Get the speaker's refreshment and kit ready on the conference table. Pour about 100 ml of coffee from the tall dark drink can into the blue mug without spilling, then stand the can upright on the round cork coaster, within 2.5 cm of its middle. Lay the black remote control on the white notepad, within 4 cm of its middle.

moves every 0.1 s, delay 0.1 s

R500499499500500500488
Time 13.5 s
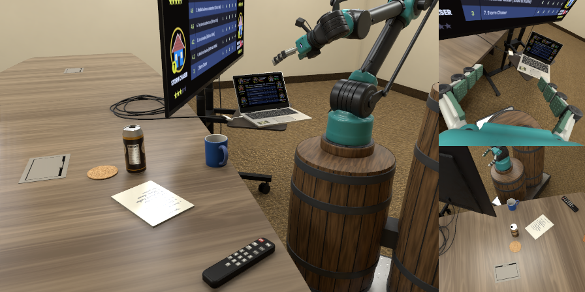C523 R563558595457553573584493554116

R497500497
R492502493500499500500
R483506486500498500500
R474511479500497500500
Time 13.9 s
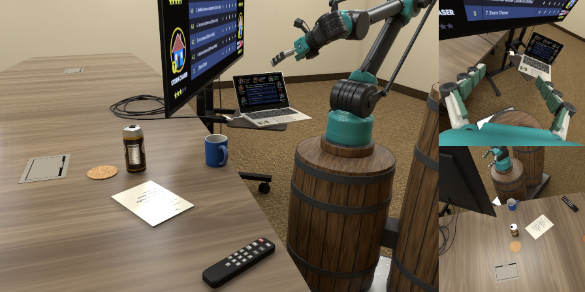C523 R561559593457553573584493554104

R466514472499496501500
R462515469499495501500
R460515467499495500500
R459516467499495500500
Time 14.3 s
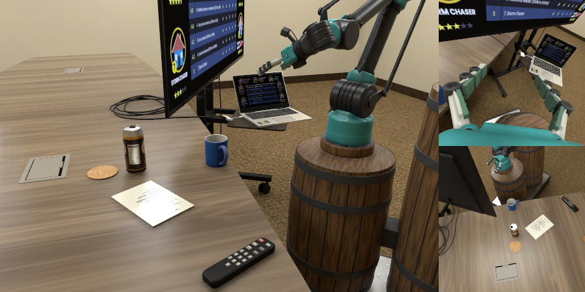C523 R545566582452552570580494559104

R459516467499495501500
R459516468499495501500
R460516468498495500500
R460516468498495500500
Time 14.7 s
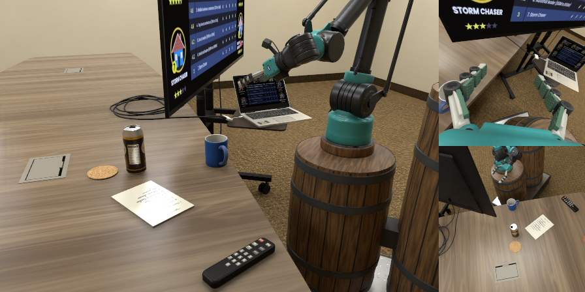C523 R527573568447552567576495564104

R460516468499495500500
R460516468499495501500
R460516468499495501500
R460516468499495500500
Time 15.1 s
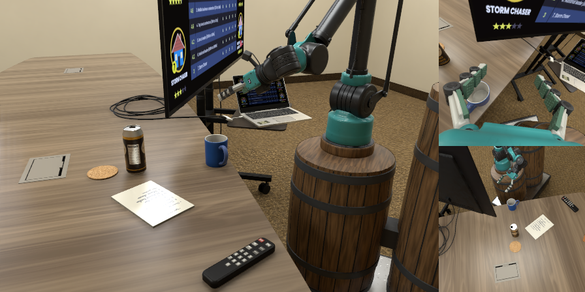C523 R509581554442553563572496570104

R460515468498494500500
R460515469498494501500
R461516469499495501500
R460516468499495501500
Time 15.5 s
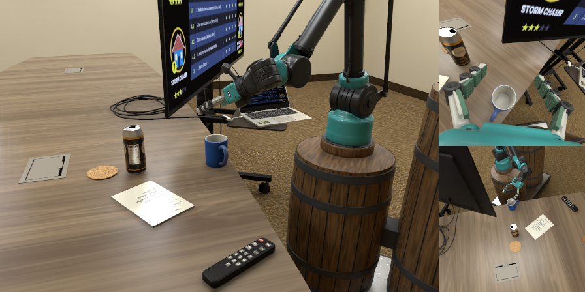C523 R491588540438553557566497575104

R460516468499495500500
R460516469499495500500
R460515469499495501500
R460515469499495501500
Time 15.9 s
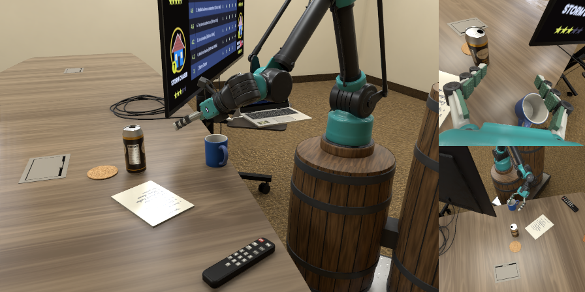C523 R473596526434553553561498579104

R460516471499495501500
R459517474499495501500
R460519483499495501500
R462520495
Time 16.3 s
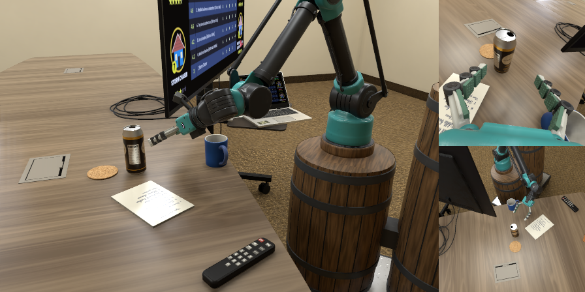C523 R455604513430553548556499583104

R471516504499498500500
R482511507
R492505506
hold
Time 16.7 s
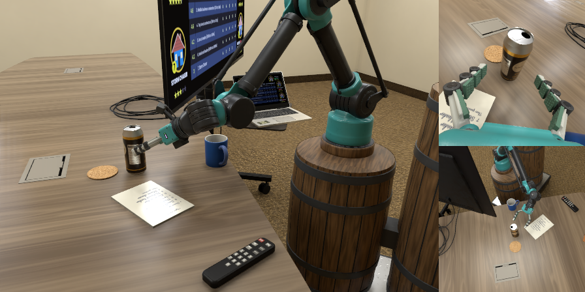C523 R443612515429553546554500584104

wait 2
R501498500
hold
R502496500
R502496501
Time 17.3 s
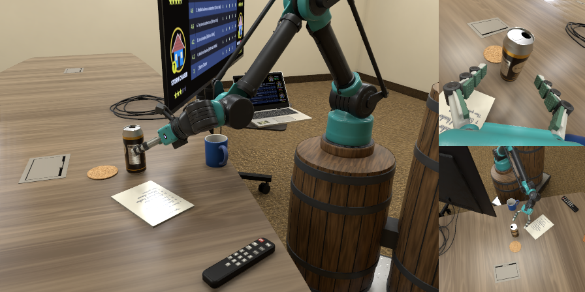C523 R443612515429553546554500584104

hold
hold
hold
R496502503500500500484
R490506507
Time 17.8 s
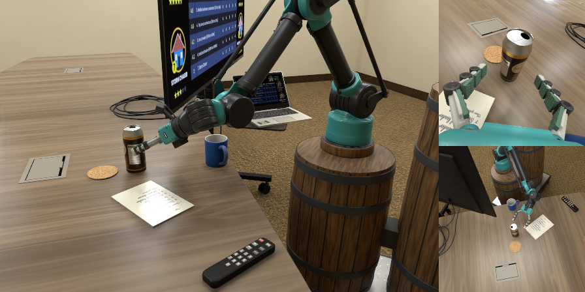C523 R443611515429553546554500584104

R481511513
R475515518
R477515517
R482512513
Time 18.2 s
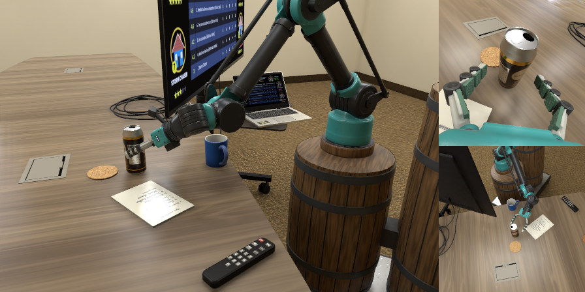C523 R435616520429553546554500584102

R487508509
R490506507
R496502504
hold
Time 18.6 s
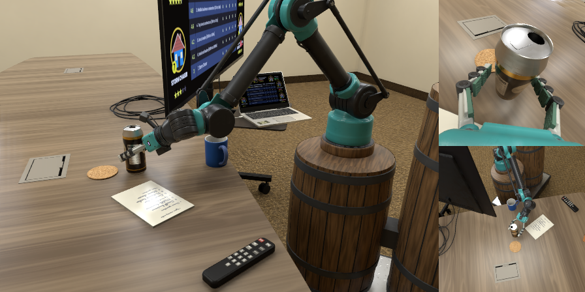C523 R429621524429553546554500584088

R501498500
R501498500500500500470
hold
hold
hold
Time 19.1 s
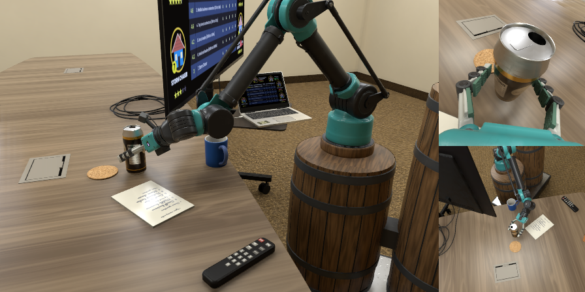C523 R428621525429553546554500584088

hold
hold
hold
hold
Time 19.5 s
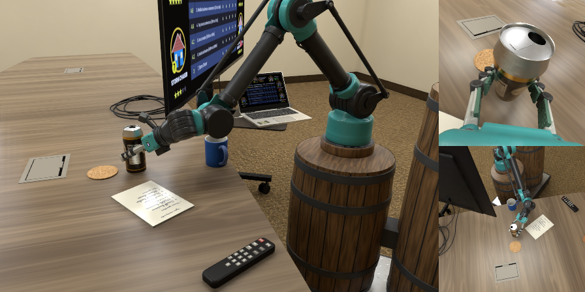C523 R428621525429553546554500584064

R501499501500500501492
hold
R501495501
R501490501
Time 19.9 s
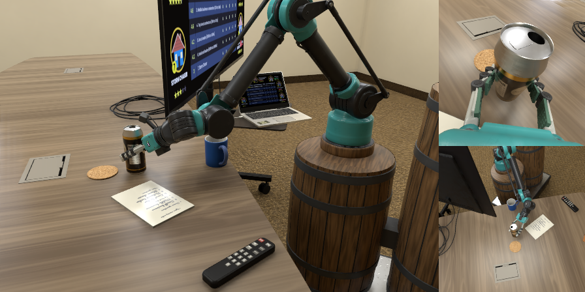C523 R428621525429553546554500584062

R501480500
R501470500
R501469500500500500505
R501476501
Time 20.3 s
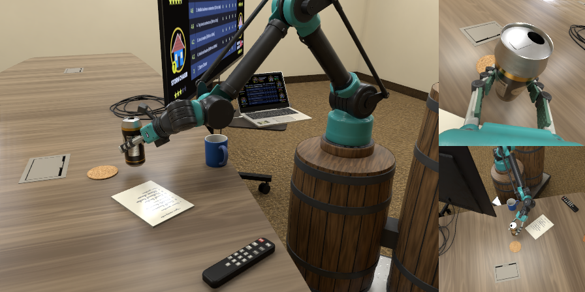C523 R428612525429553546554500584061

R501485501
hold
R501497500
hold
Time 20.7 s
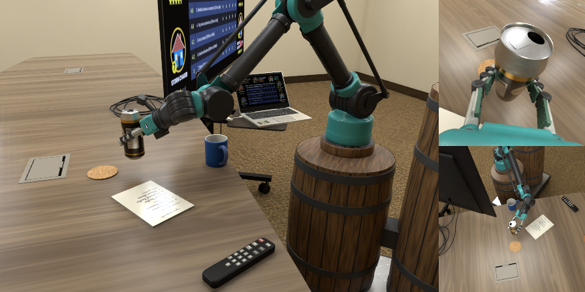C523 R428608525429553546554500584061

hold
hold
hold
R507497499498500500500
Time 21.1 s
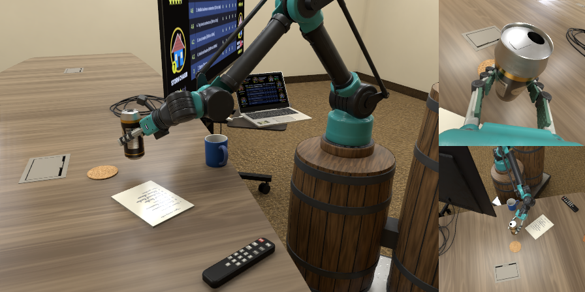C523 R428608525429553546554500584061

R515496498495500499500
R528494496490500498500
R539493494486500498500
R548492493483500497500
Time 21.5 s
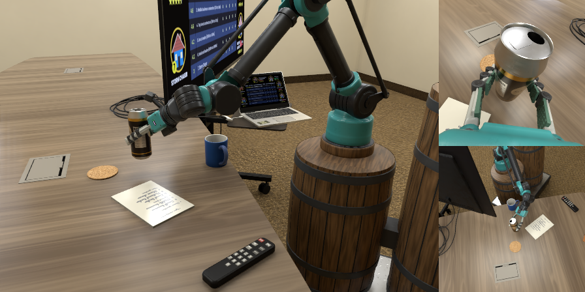C523 R437607523430559540554508584061

R551492493482500497500
R551492493481500497500
R550492492481500496500
R548493492481500496500
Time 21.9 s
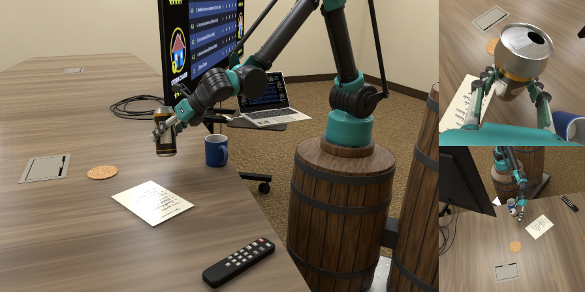C523 R458604520432570522555528579061

R544493492481500497500
R541494493481500497500
R538494494481500496500
R535494494481500496500
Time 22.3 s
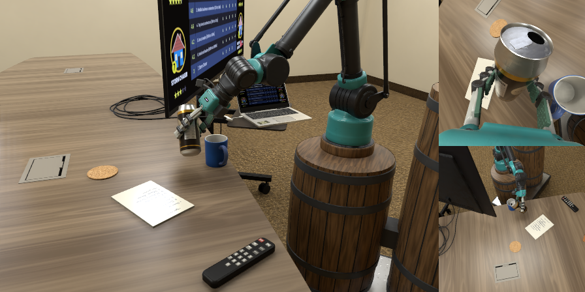C523 R477602516436577502557546568061

R533495494481500497500
R529496495480500497500
R526496496480499497500
R523496496481499497500
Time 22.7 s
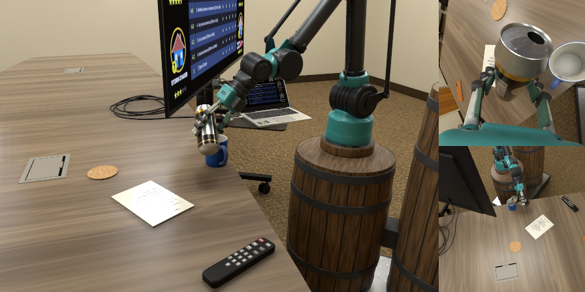C523 R490601514440577479559561553061

R521497497481500497500
R516498497482500497500
R513498498485500497500
R508498498489499498500
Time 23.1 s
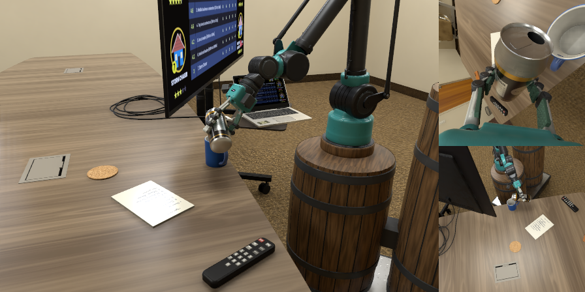C523 R498600512443571459562570535061

R505498499493499499500
R502498500497500499500
hold
hold
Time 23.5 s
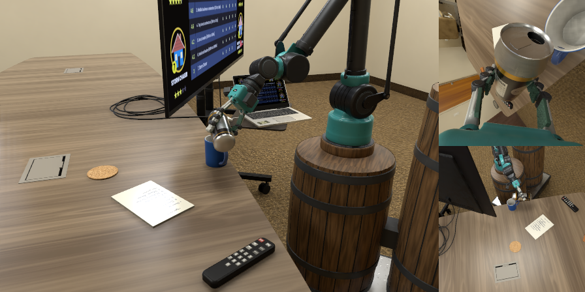C523 R500600512444568453563572529061

R501499500
hold
R501499500
R501500500
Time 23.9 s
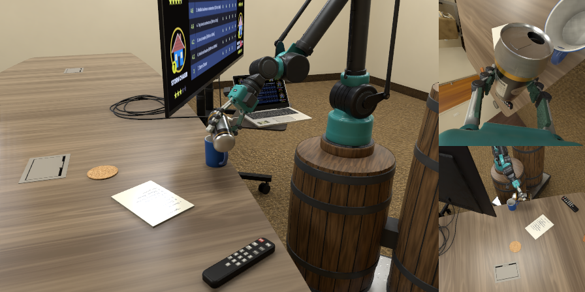C523 R500600512444568453563572529061

hold
hold
hold
R500501500497500500500
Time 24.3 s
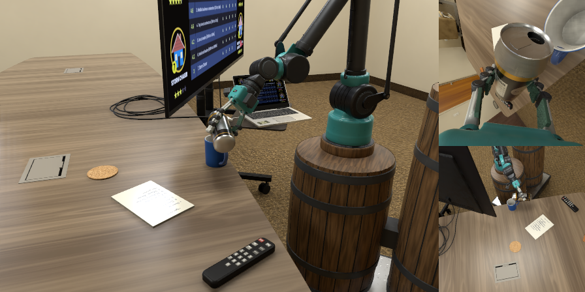C523 R500601512444568453563572529061

R500504500495500499500
R500507501493500499500
R501509501491500499500
R501509501491500498500
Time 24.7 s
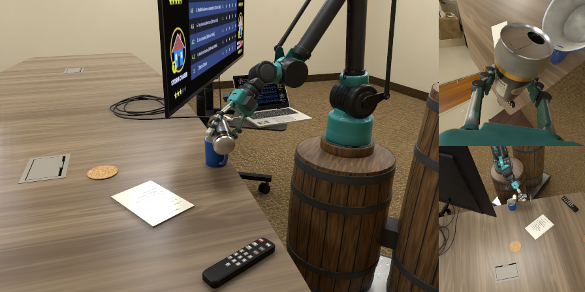C523 R500603512445564447564573523061

R501507500493500498500
R500503501495500499500
R500500501497500499500
R501498500497500499500
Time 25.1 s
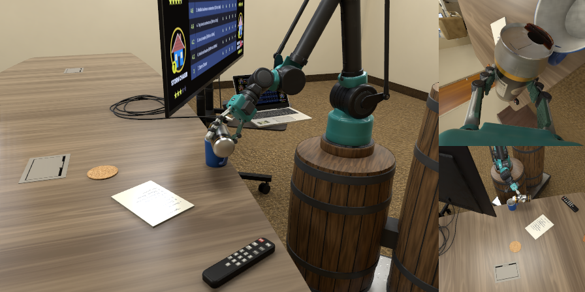C523 R499606512446560441565574515061

R501497500497500500500
R501497501498500500500
R501497501498500500500
R501497501497500500500
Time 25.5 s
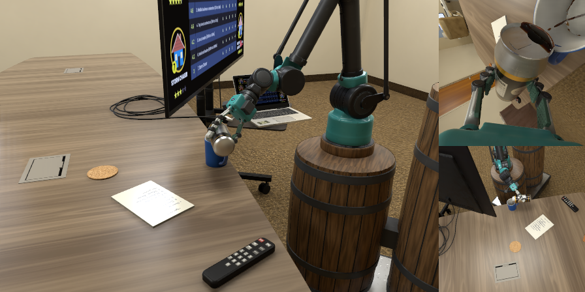C523 R499606512446558439566574513061

R501497501497500500500
R501497500498500499500
R500497500498500499500
R500496501497500500500
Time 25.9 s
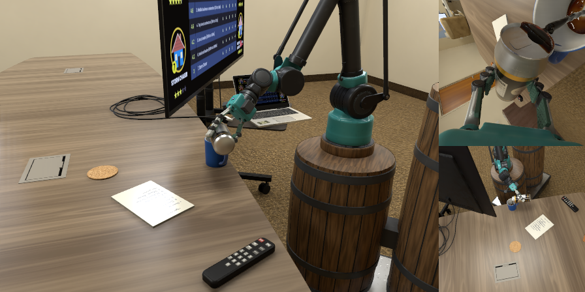C523 R500605512447556437566574510061

R500497501497500500500
R501497501498500500500
R501497501499500500500
R501498501499500500500
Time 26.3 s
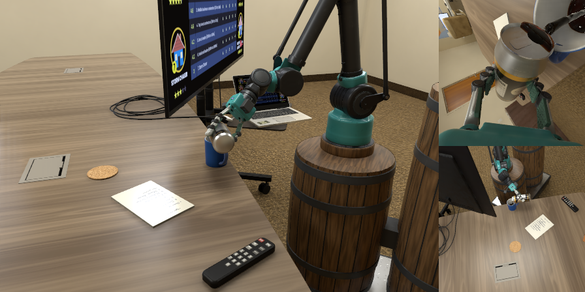C523 R499605512447554435567574507061

hold
hold
hold
hold
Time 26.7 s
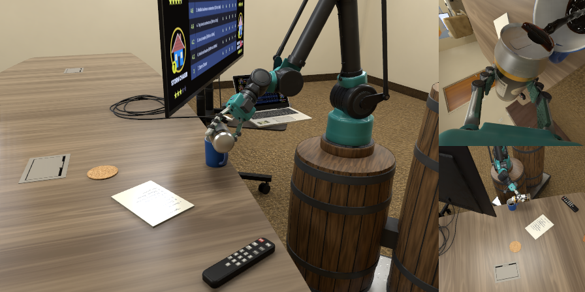C523 R499605513447553434567574507061

hold
R501498500
hold
hold
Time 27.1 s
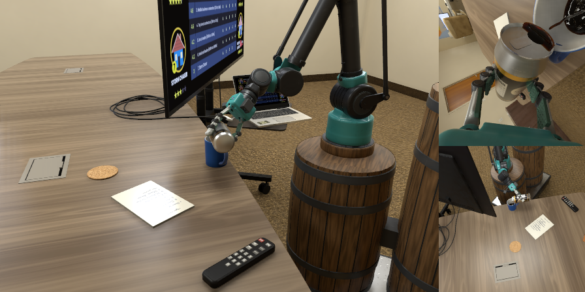C523 R499604513447553434567574507061

hold
hold
hold
hold
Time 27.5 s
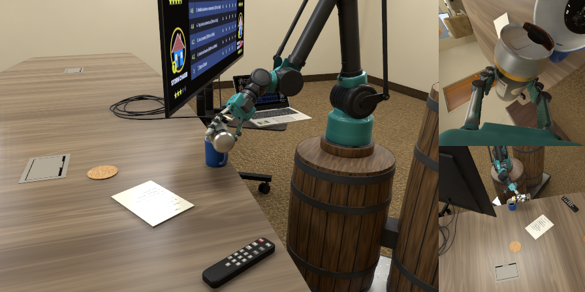C523 R499604513447553434567574507061

hold
hold
hold
hold
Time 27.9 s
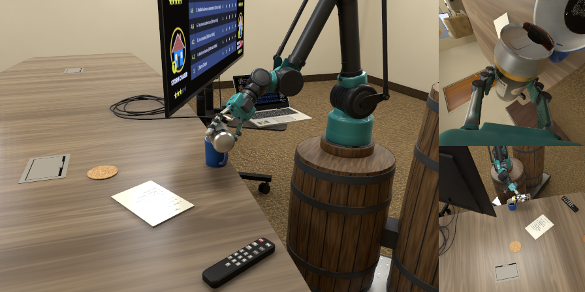C523 R499604513447553434567574507061

hold
hold
hold
hold
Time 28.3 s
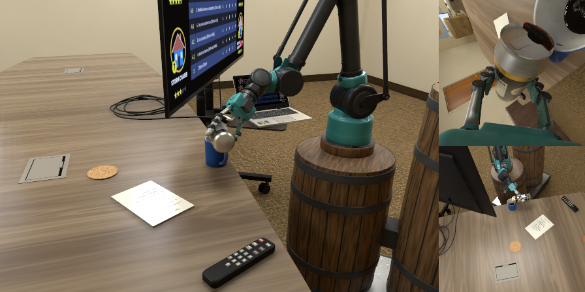C523 R499604513447553434567574507061

hold
R501497500499500500500
R500497501498500500500
R500497501498500500500
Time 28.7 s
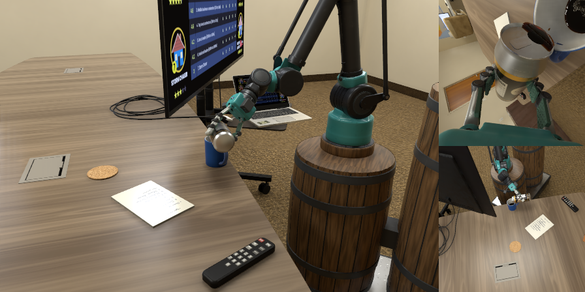C523 R499604512447553434567574506061

R501498501498500499500
R501498501497500499500
R501497501
R501497501498500500500
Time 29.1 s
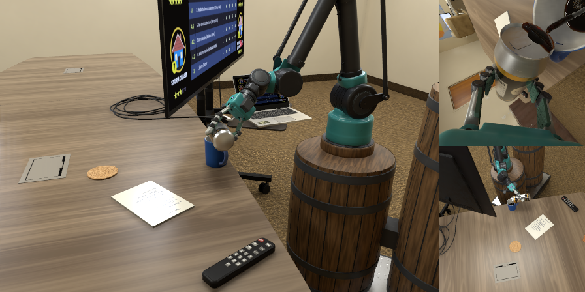C523 R499604513448551432568574503061

R501497501498500500500
hold
hold
hold
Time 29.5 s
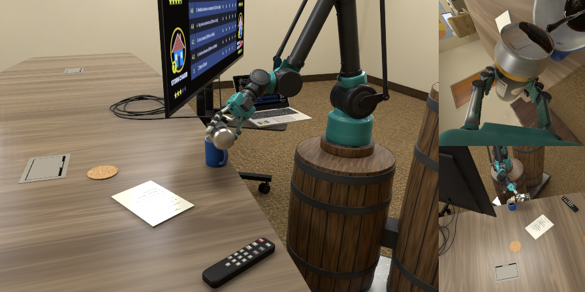C523 R499603513448549431568574502061

hold
hold
hold
hold
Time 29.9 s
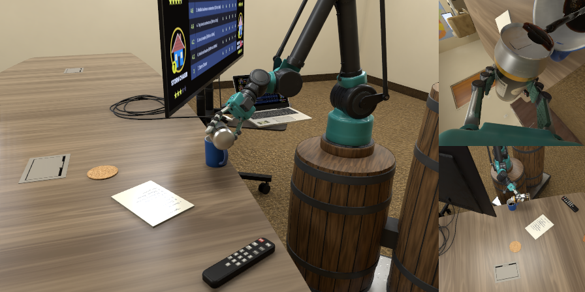C523 R499603513448549431568574502061

hold
hold
hold
R500499500502500500500
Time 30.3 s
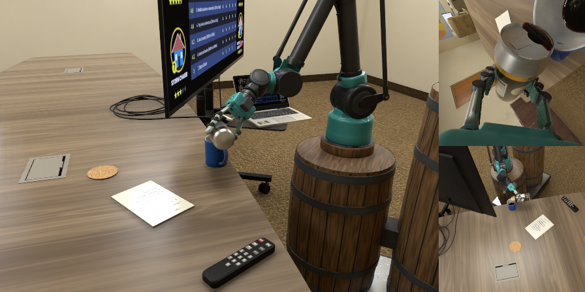C523 R499603513448549431568574502061

R500499499505500501500
R500499498509500502500
R497498498514500503500
R488499500517499504500
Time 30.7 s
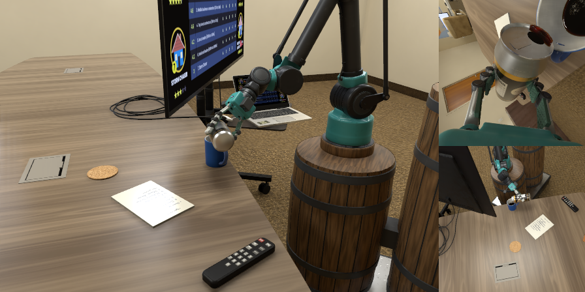C523 R499603512447555436566574509061

R479501501518498505500
R469502502518498506500
R462503503518498506500
R458504504517497506500
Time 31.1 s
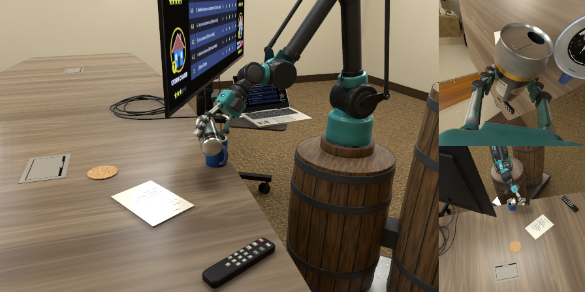C523 R488604513444567451560573531061

R457504505517497507500
R457504505518497507500
R458503504518497507500
R458503504518497507500
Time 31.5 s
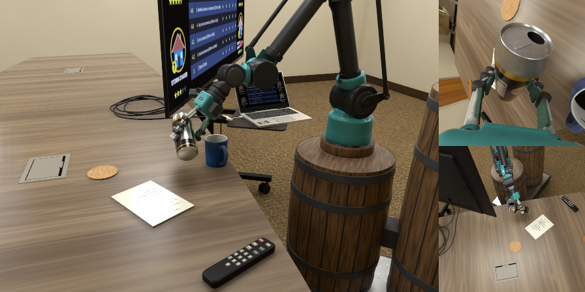C523 R471606515440572465553568551061

R458503505518497507500
R457503505517497507500
R457503505517497506500
R458503504518497506500
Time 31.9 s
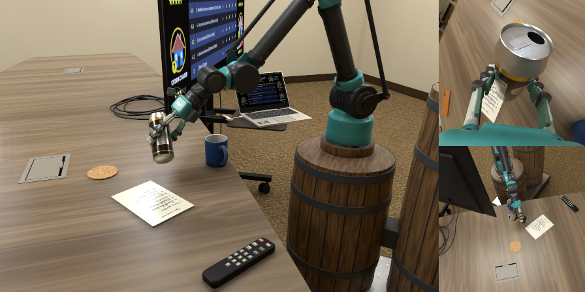C523 R450609517434573483542555572061

R458503504518497507500
R458503505518496507500
R458503505518496507500
R458503504517497507500
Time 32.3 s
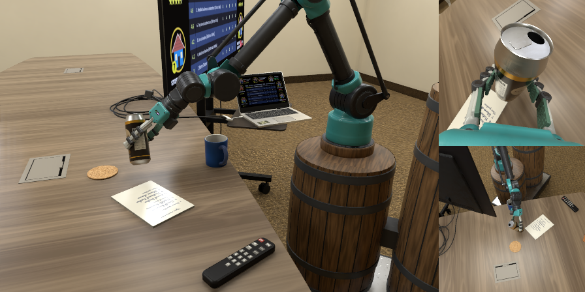C523 R431611519428570499534536587061

R458503504517497507500
R458503505518497507500
R459503505518497507500
R464503503515497506500
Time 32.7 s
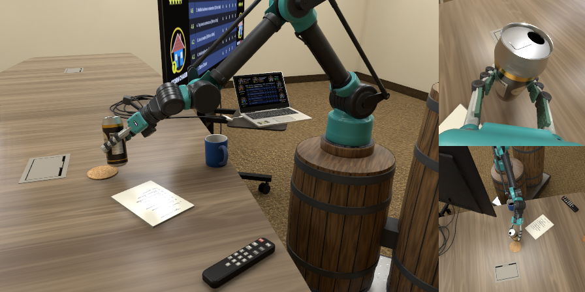C523 R412613520422561513527514595061

R471504503512497505500
R482508503508498504500
R491512502504499502500
R497512501
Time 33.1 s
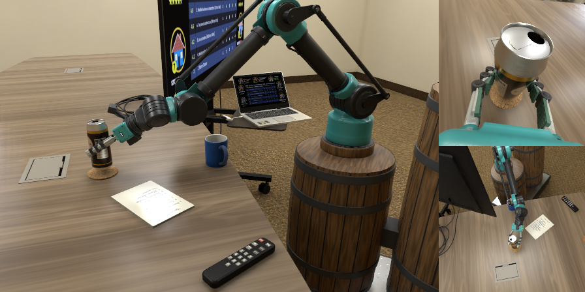C523 R401616521418553519523500597061

R500510501
R502505500
hold
hold
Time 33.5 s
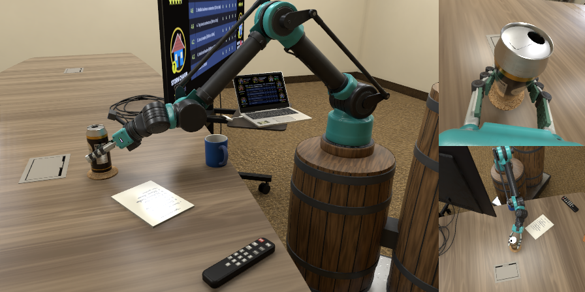C523 R400620521417553520523500597061

R501500500500500500527
hold
hold
hold
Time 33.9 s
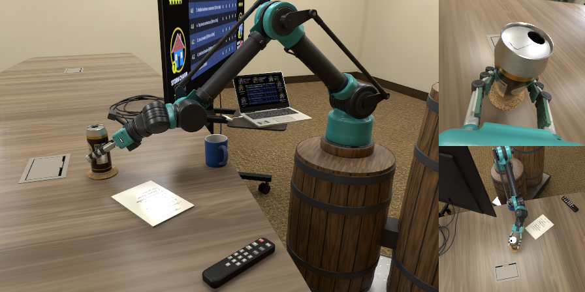C523 R400620521417553520523500597061

hold
hold
hold
hold
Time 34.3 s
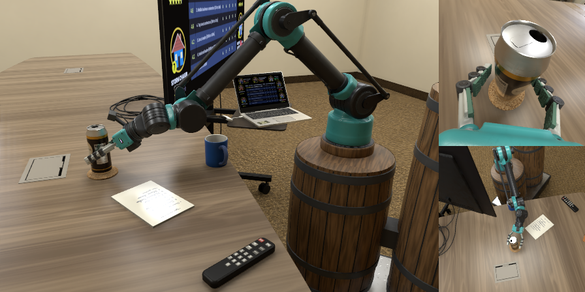C523 R400621521418553520523500597088

R502497500
R506494499
R513490498
R524483495
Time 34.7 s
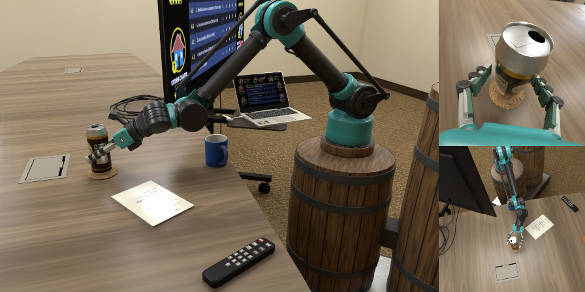C523 R402619521418553520523500597088

R534478491
R541478484501498498500
R544481477501495497500
R543487470501493495500
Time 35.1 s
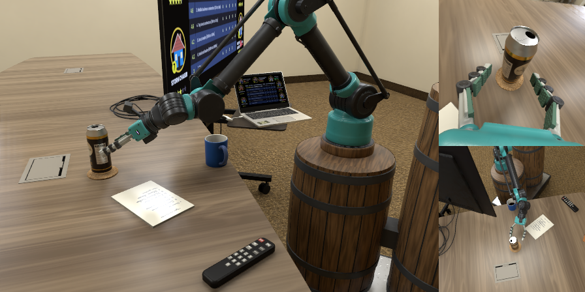C523 R417611515418554518521499598088

R541493465501491494500
R540496462502490493500
R541497462502490493500
R541496462501490492500
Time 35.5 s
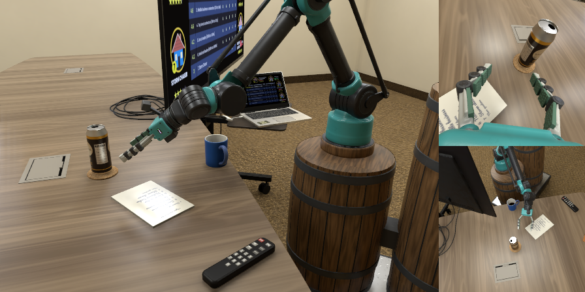C523 R435609500421561509507495600088

R540496463501490492500
R540496462501490493500
R540496461501489493500
R540496462502489492500
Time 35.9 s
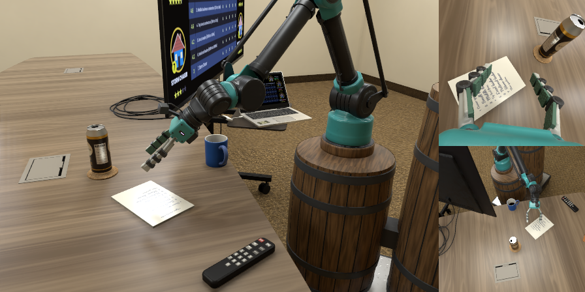C523 R452608483428569499492493599088

R540496463502490492500
R541497462501490493500
R541496462501490493500
R541496462501490492500
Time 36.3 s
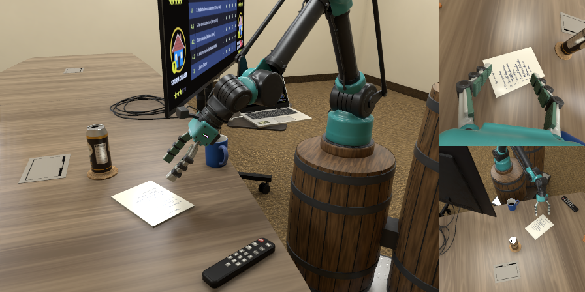C523 R470607467436576491476492597088

R540496462501489492500
R540496462501489493500
R540496462501490493500
R541497462501490493500
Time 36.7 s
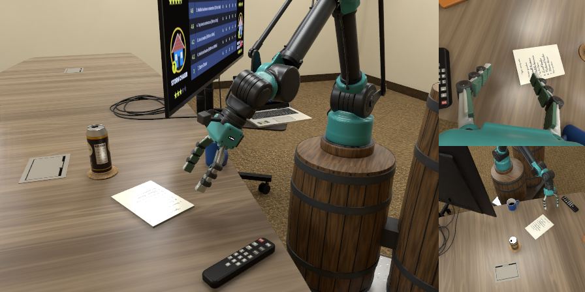C523 R487606450447583484461493592088

R541496462501490492500
R541496463501490492500
R540497462501489493500
R539499462501489493500
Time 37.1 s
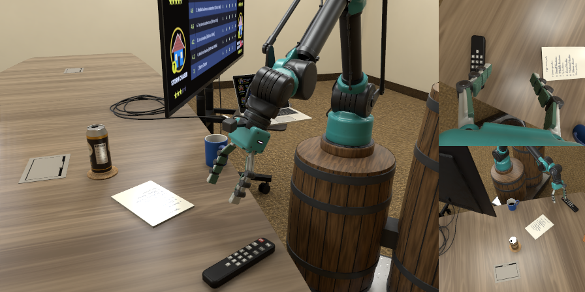C523 R505605434459589479447496585088

R537502463501490493492
R526513467501493494500
R513524473501495496500
R502524484500497497500
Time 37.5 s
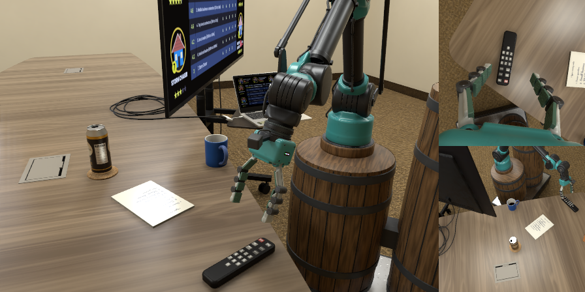C523 R518609418469592477437499577086

R498516493
R498506498
R500501500
hold
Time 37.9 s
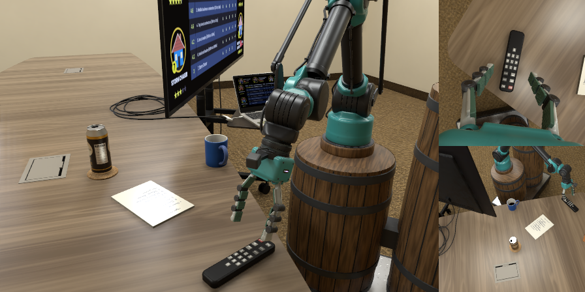C523 R517615415472593476435500576080

hold
hold
hold
hold
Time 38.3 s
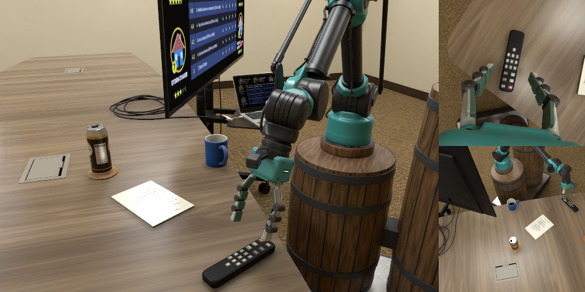C523 R517616415472593476435500576080

R500498501
hold
hold
hold
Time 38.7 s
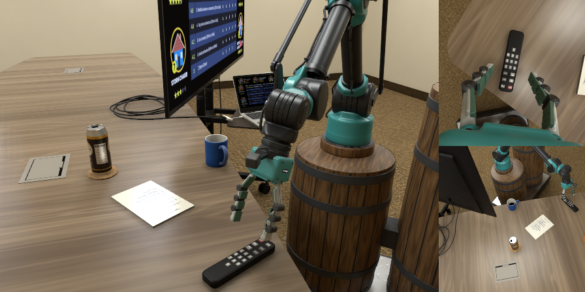C523 R517615415472593476435500576080

R499504499500500500488
R497511497
R495521494
R493528492
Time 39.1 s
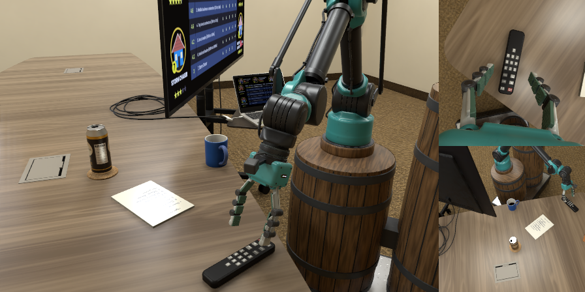C523 R516619414472593476435500576080

R493525492
R495518495
R497513497
R498509498
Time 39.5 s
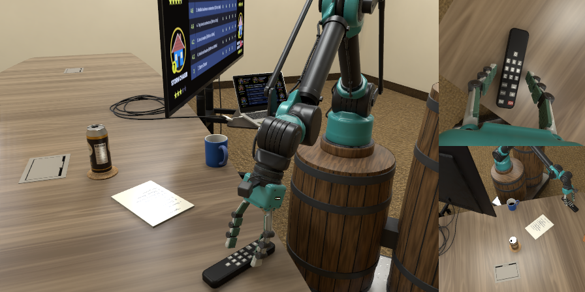C523 R513630411472593476435500576068

R499504499
R500500500
hold
R500498500500500500471
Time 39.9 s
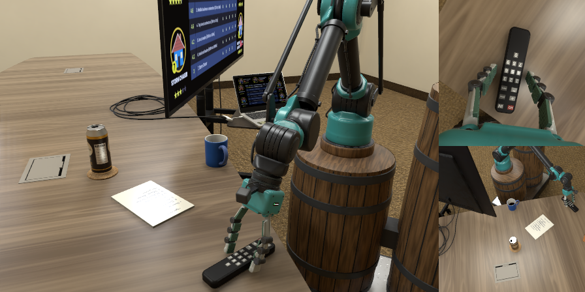C523 R513632411472593476435500576068

hold
hold
R501499501
hold
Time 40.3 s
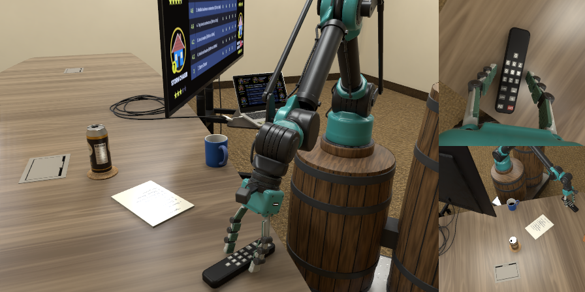C523 R512632410472593476435500576066

hold
hold
hold
hold
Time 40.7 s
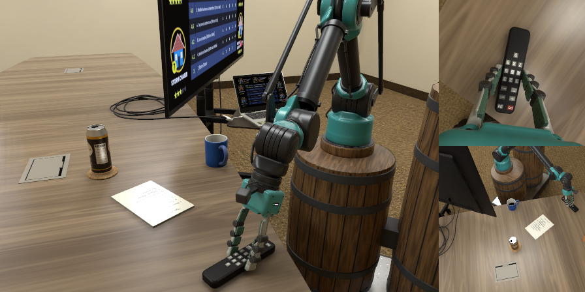C523 R512632411472593476435500576045

hold
R501495501500500501490
R501489501
R499481502
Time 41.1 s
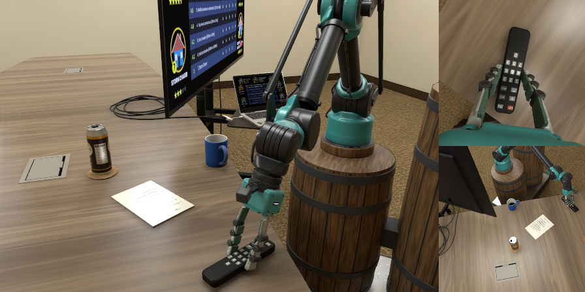C523 R513631411471593476435500576045

R496474504
R496473506
R497478505
R498486503
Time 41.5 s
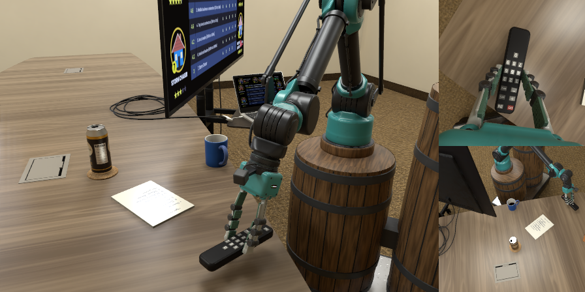C523 R511621412471593476435500576045

hold
hold
hold
hold
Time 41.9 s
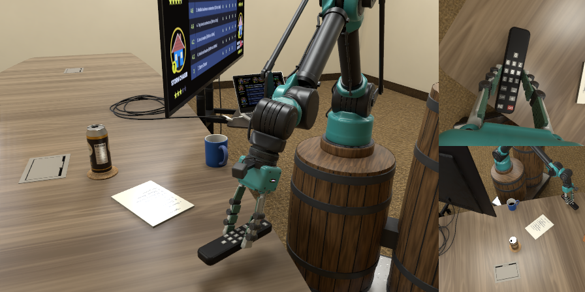C523 R510619413471593476435500576045

R498498504500502500500
R493498509500505500500
R485499517500509500500
R478499525500513500500
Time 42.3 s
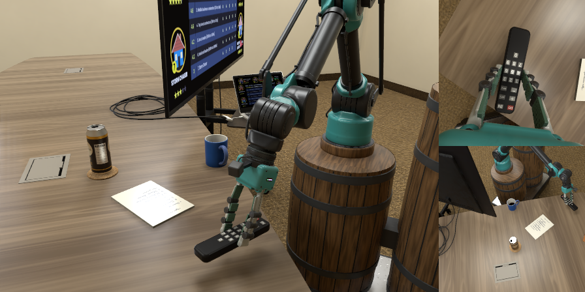C523 R508619415470593478439500579045

R472499531500516500500
R470499533500517500500
R469500534500518500500
R469500533500518501500
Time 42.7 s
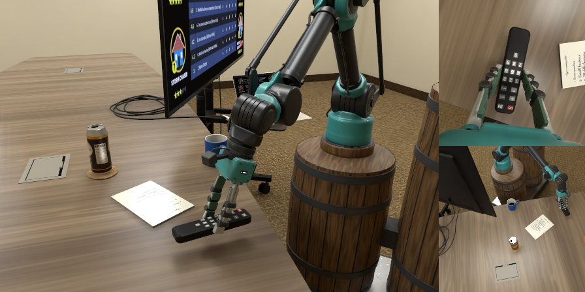C523 R496620428466593485460500592045

R469499533500518501500
R469499534501518501500
R470499534501518500500
R470499534500518500500
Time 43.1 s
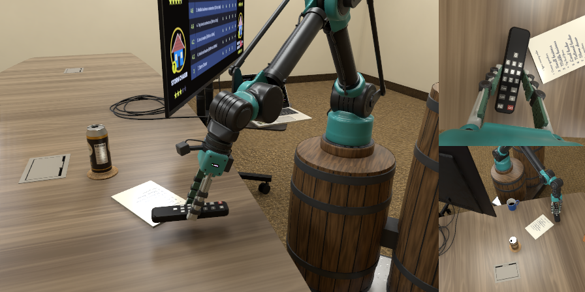C523 R482621443463593495486500599045

R469499534500518501500
R469499533501518501500
R470499533501518500500
R470499534500518500500
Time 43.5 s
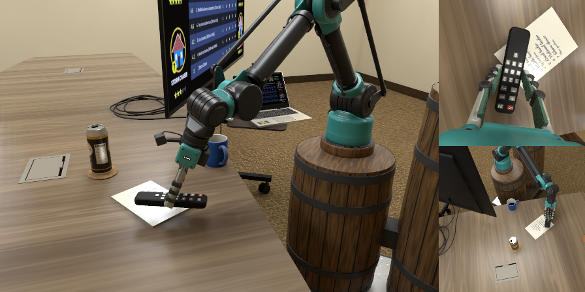C523 R468621458463593505514500599045

R472499532500517501500
R474501528500515501500
R481504521500511501500
R488508514501507500500
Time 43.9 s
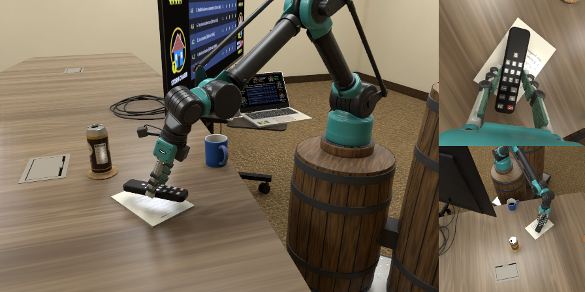C523 R456622471465593513537500593045

R494511508501504500500
R498512504500502500500
R500511502
R501509500
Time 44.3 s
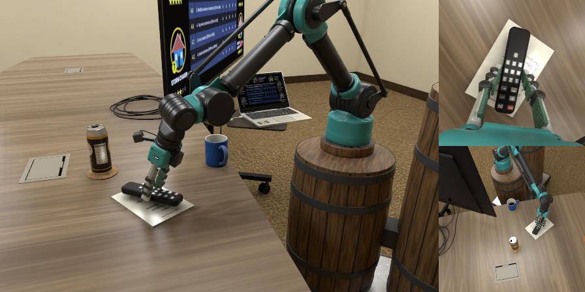C523 R453628474466593516542500591045

R501504500
R501500500
hold
hold
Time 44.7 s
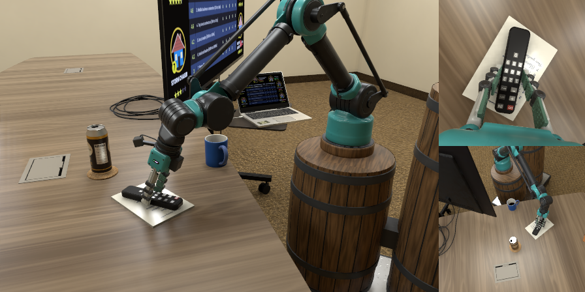C523 R453630474466593516542500591045

hold
hold
hold
R502498500
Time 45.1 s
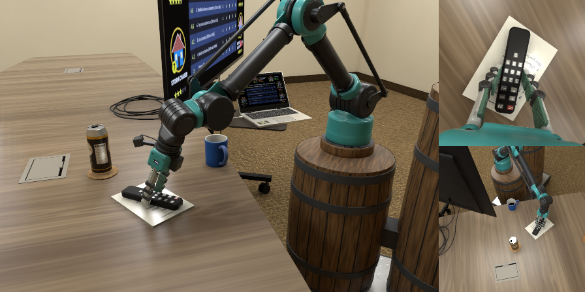C523 R453630474466593516542500591045

hold
hold
hold
R501498500500500501523
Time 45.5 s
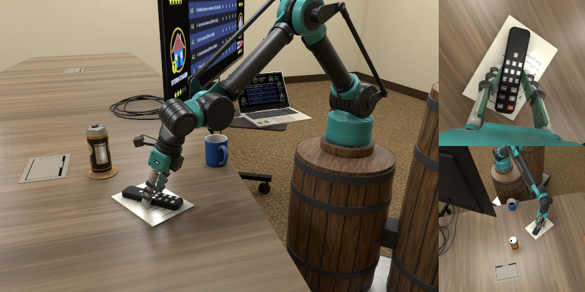C523 R453630474466593516542500591045

hold
hold
hold
hold
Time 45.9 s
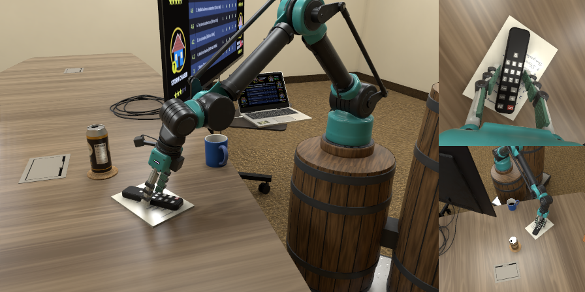C523 R453630473466593516542500591059

hold
R502495500
R503491499
R506483498500500500528
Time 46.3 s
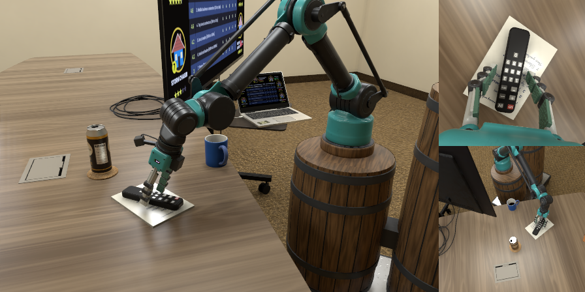C523 R454629473466593516542500591068

R510472496
R513462495
R515456494
R514456495
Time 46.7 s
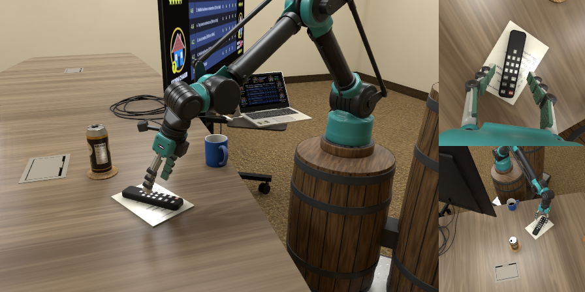C523 R458617471466593516542500591078

R513460495
R510468496
R507478498
R504488500
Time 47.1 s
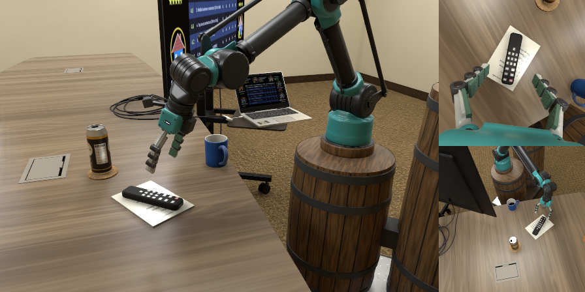C523 R463601469466593516542500591096

R502495500
hold
hold
hold
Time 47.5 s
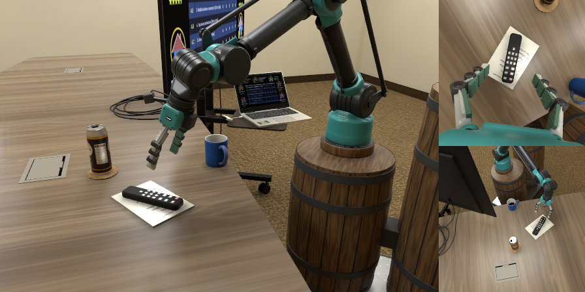C523 R463600469466593516542500591096

hold
hold
hold
hold
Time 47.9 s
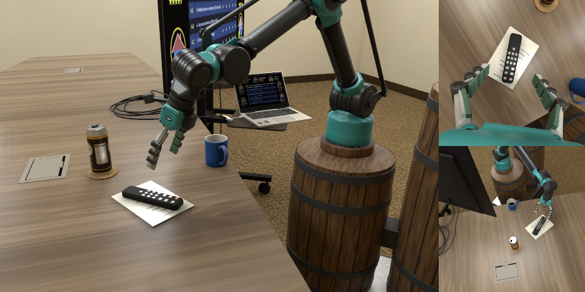C523 R463600469466593516542500591096

hold
hold
hold
hold
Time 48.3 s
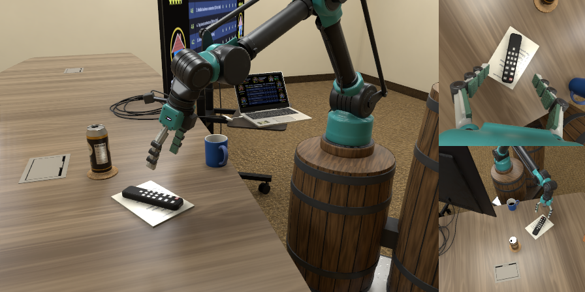C523 R463600469466593516542500591096

hold
hold
hold
hold
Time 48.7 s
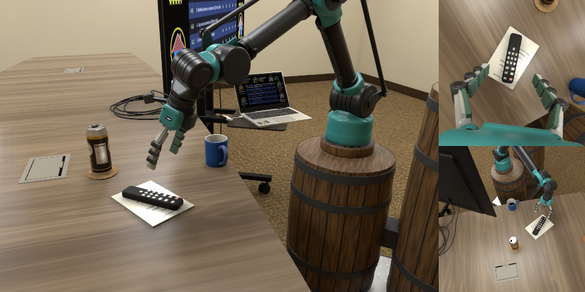C523 R463600469466593516542500591096

done
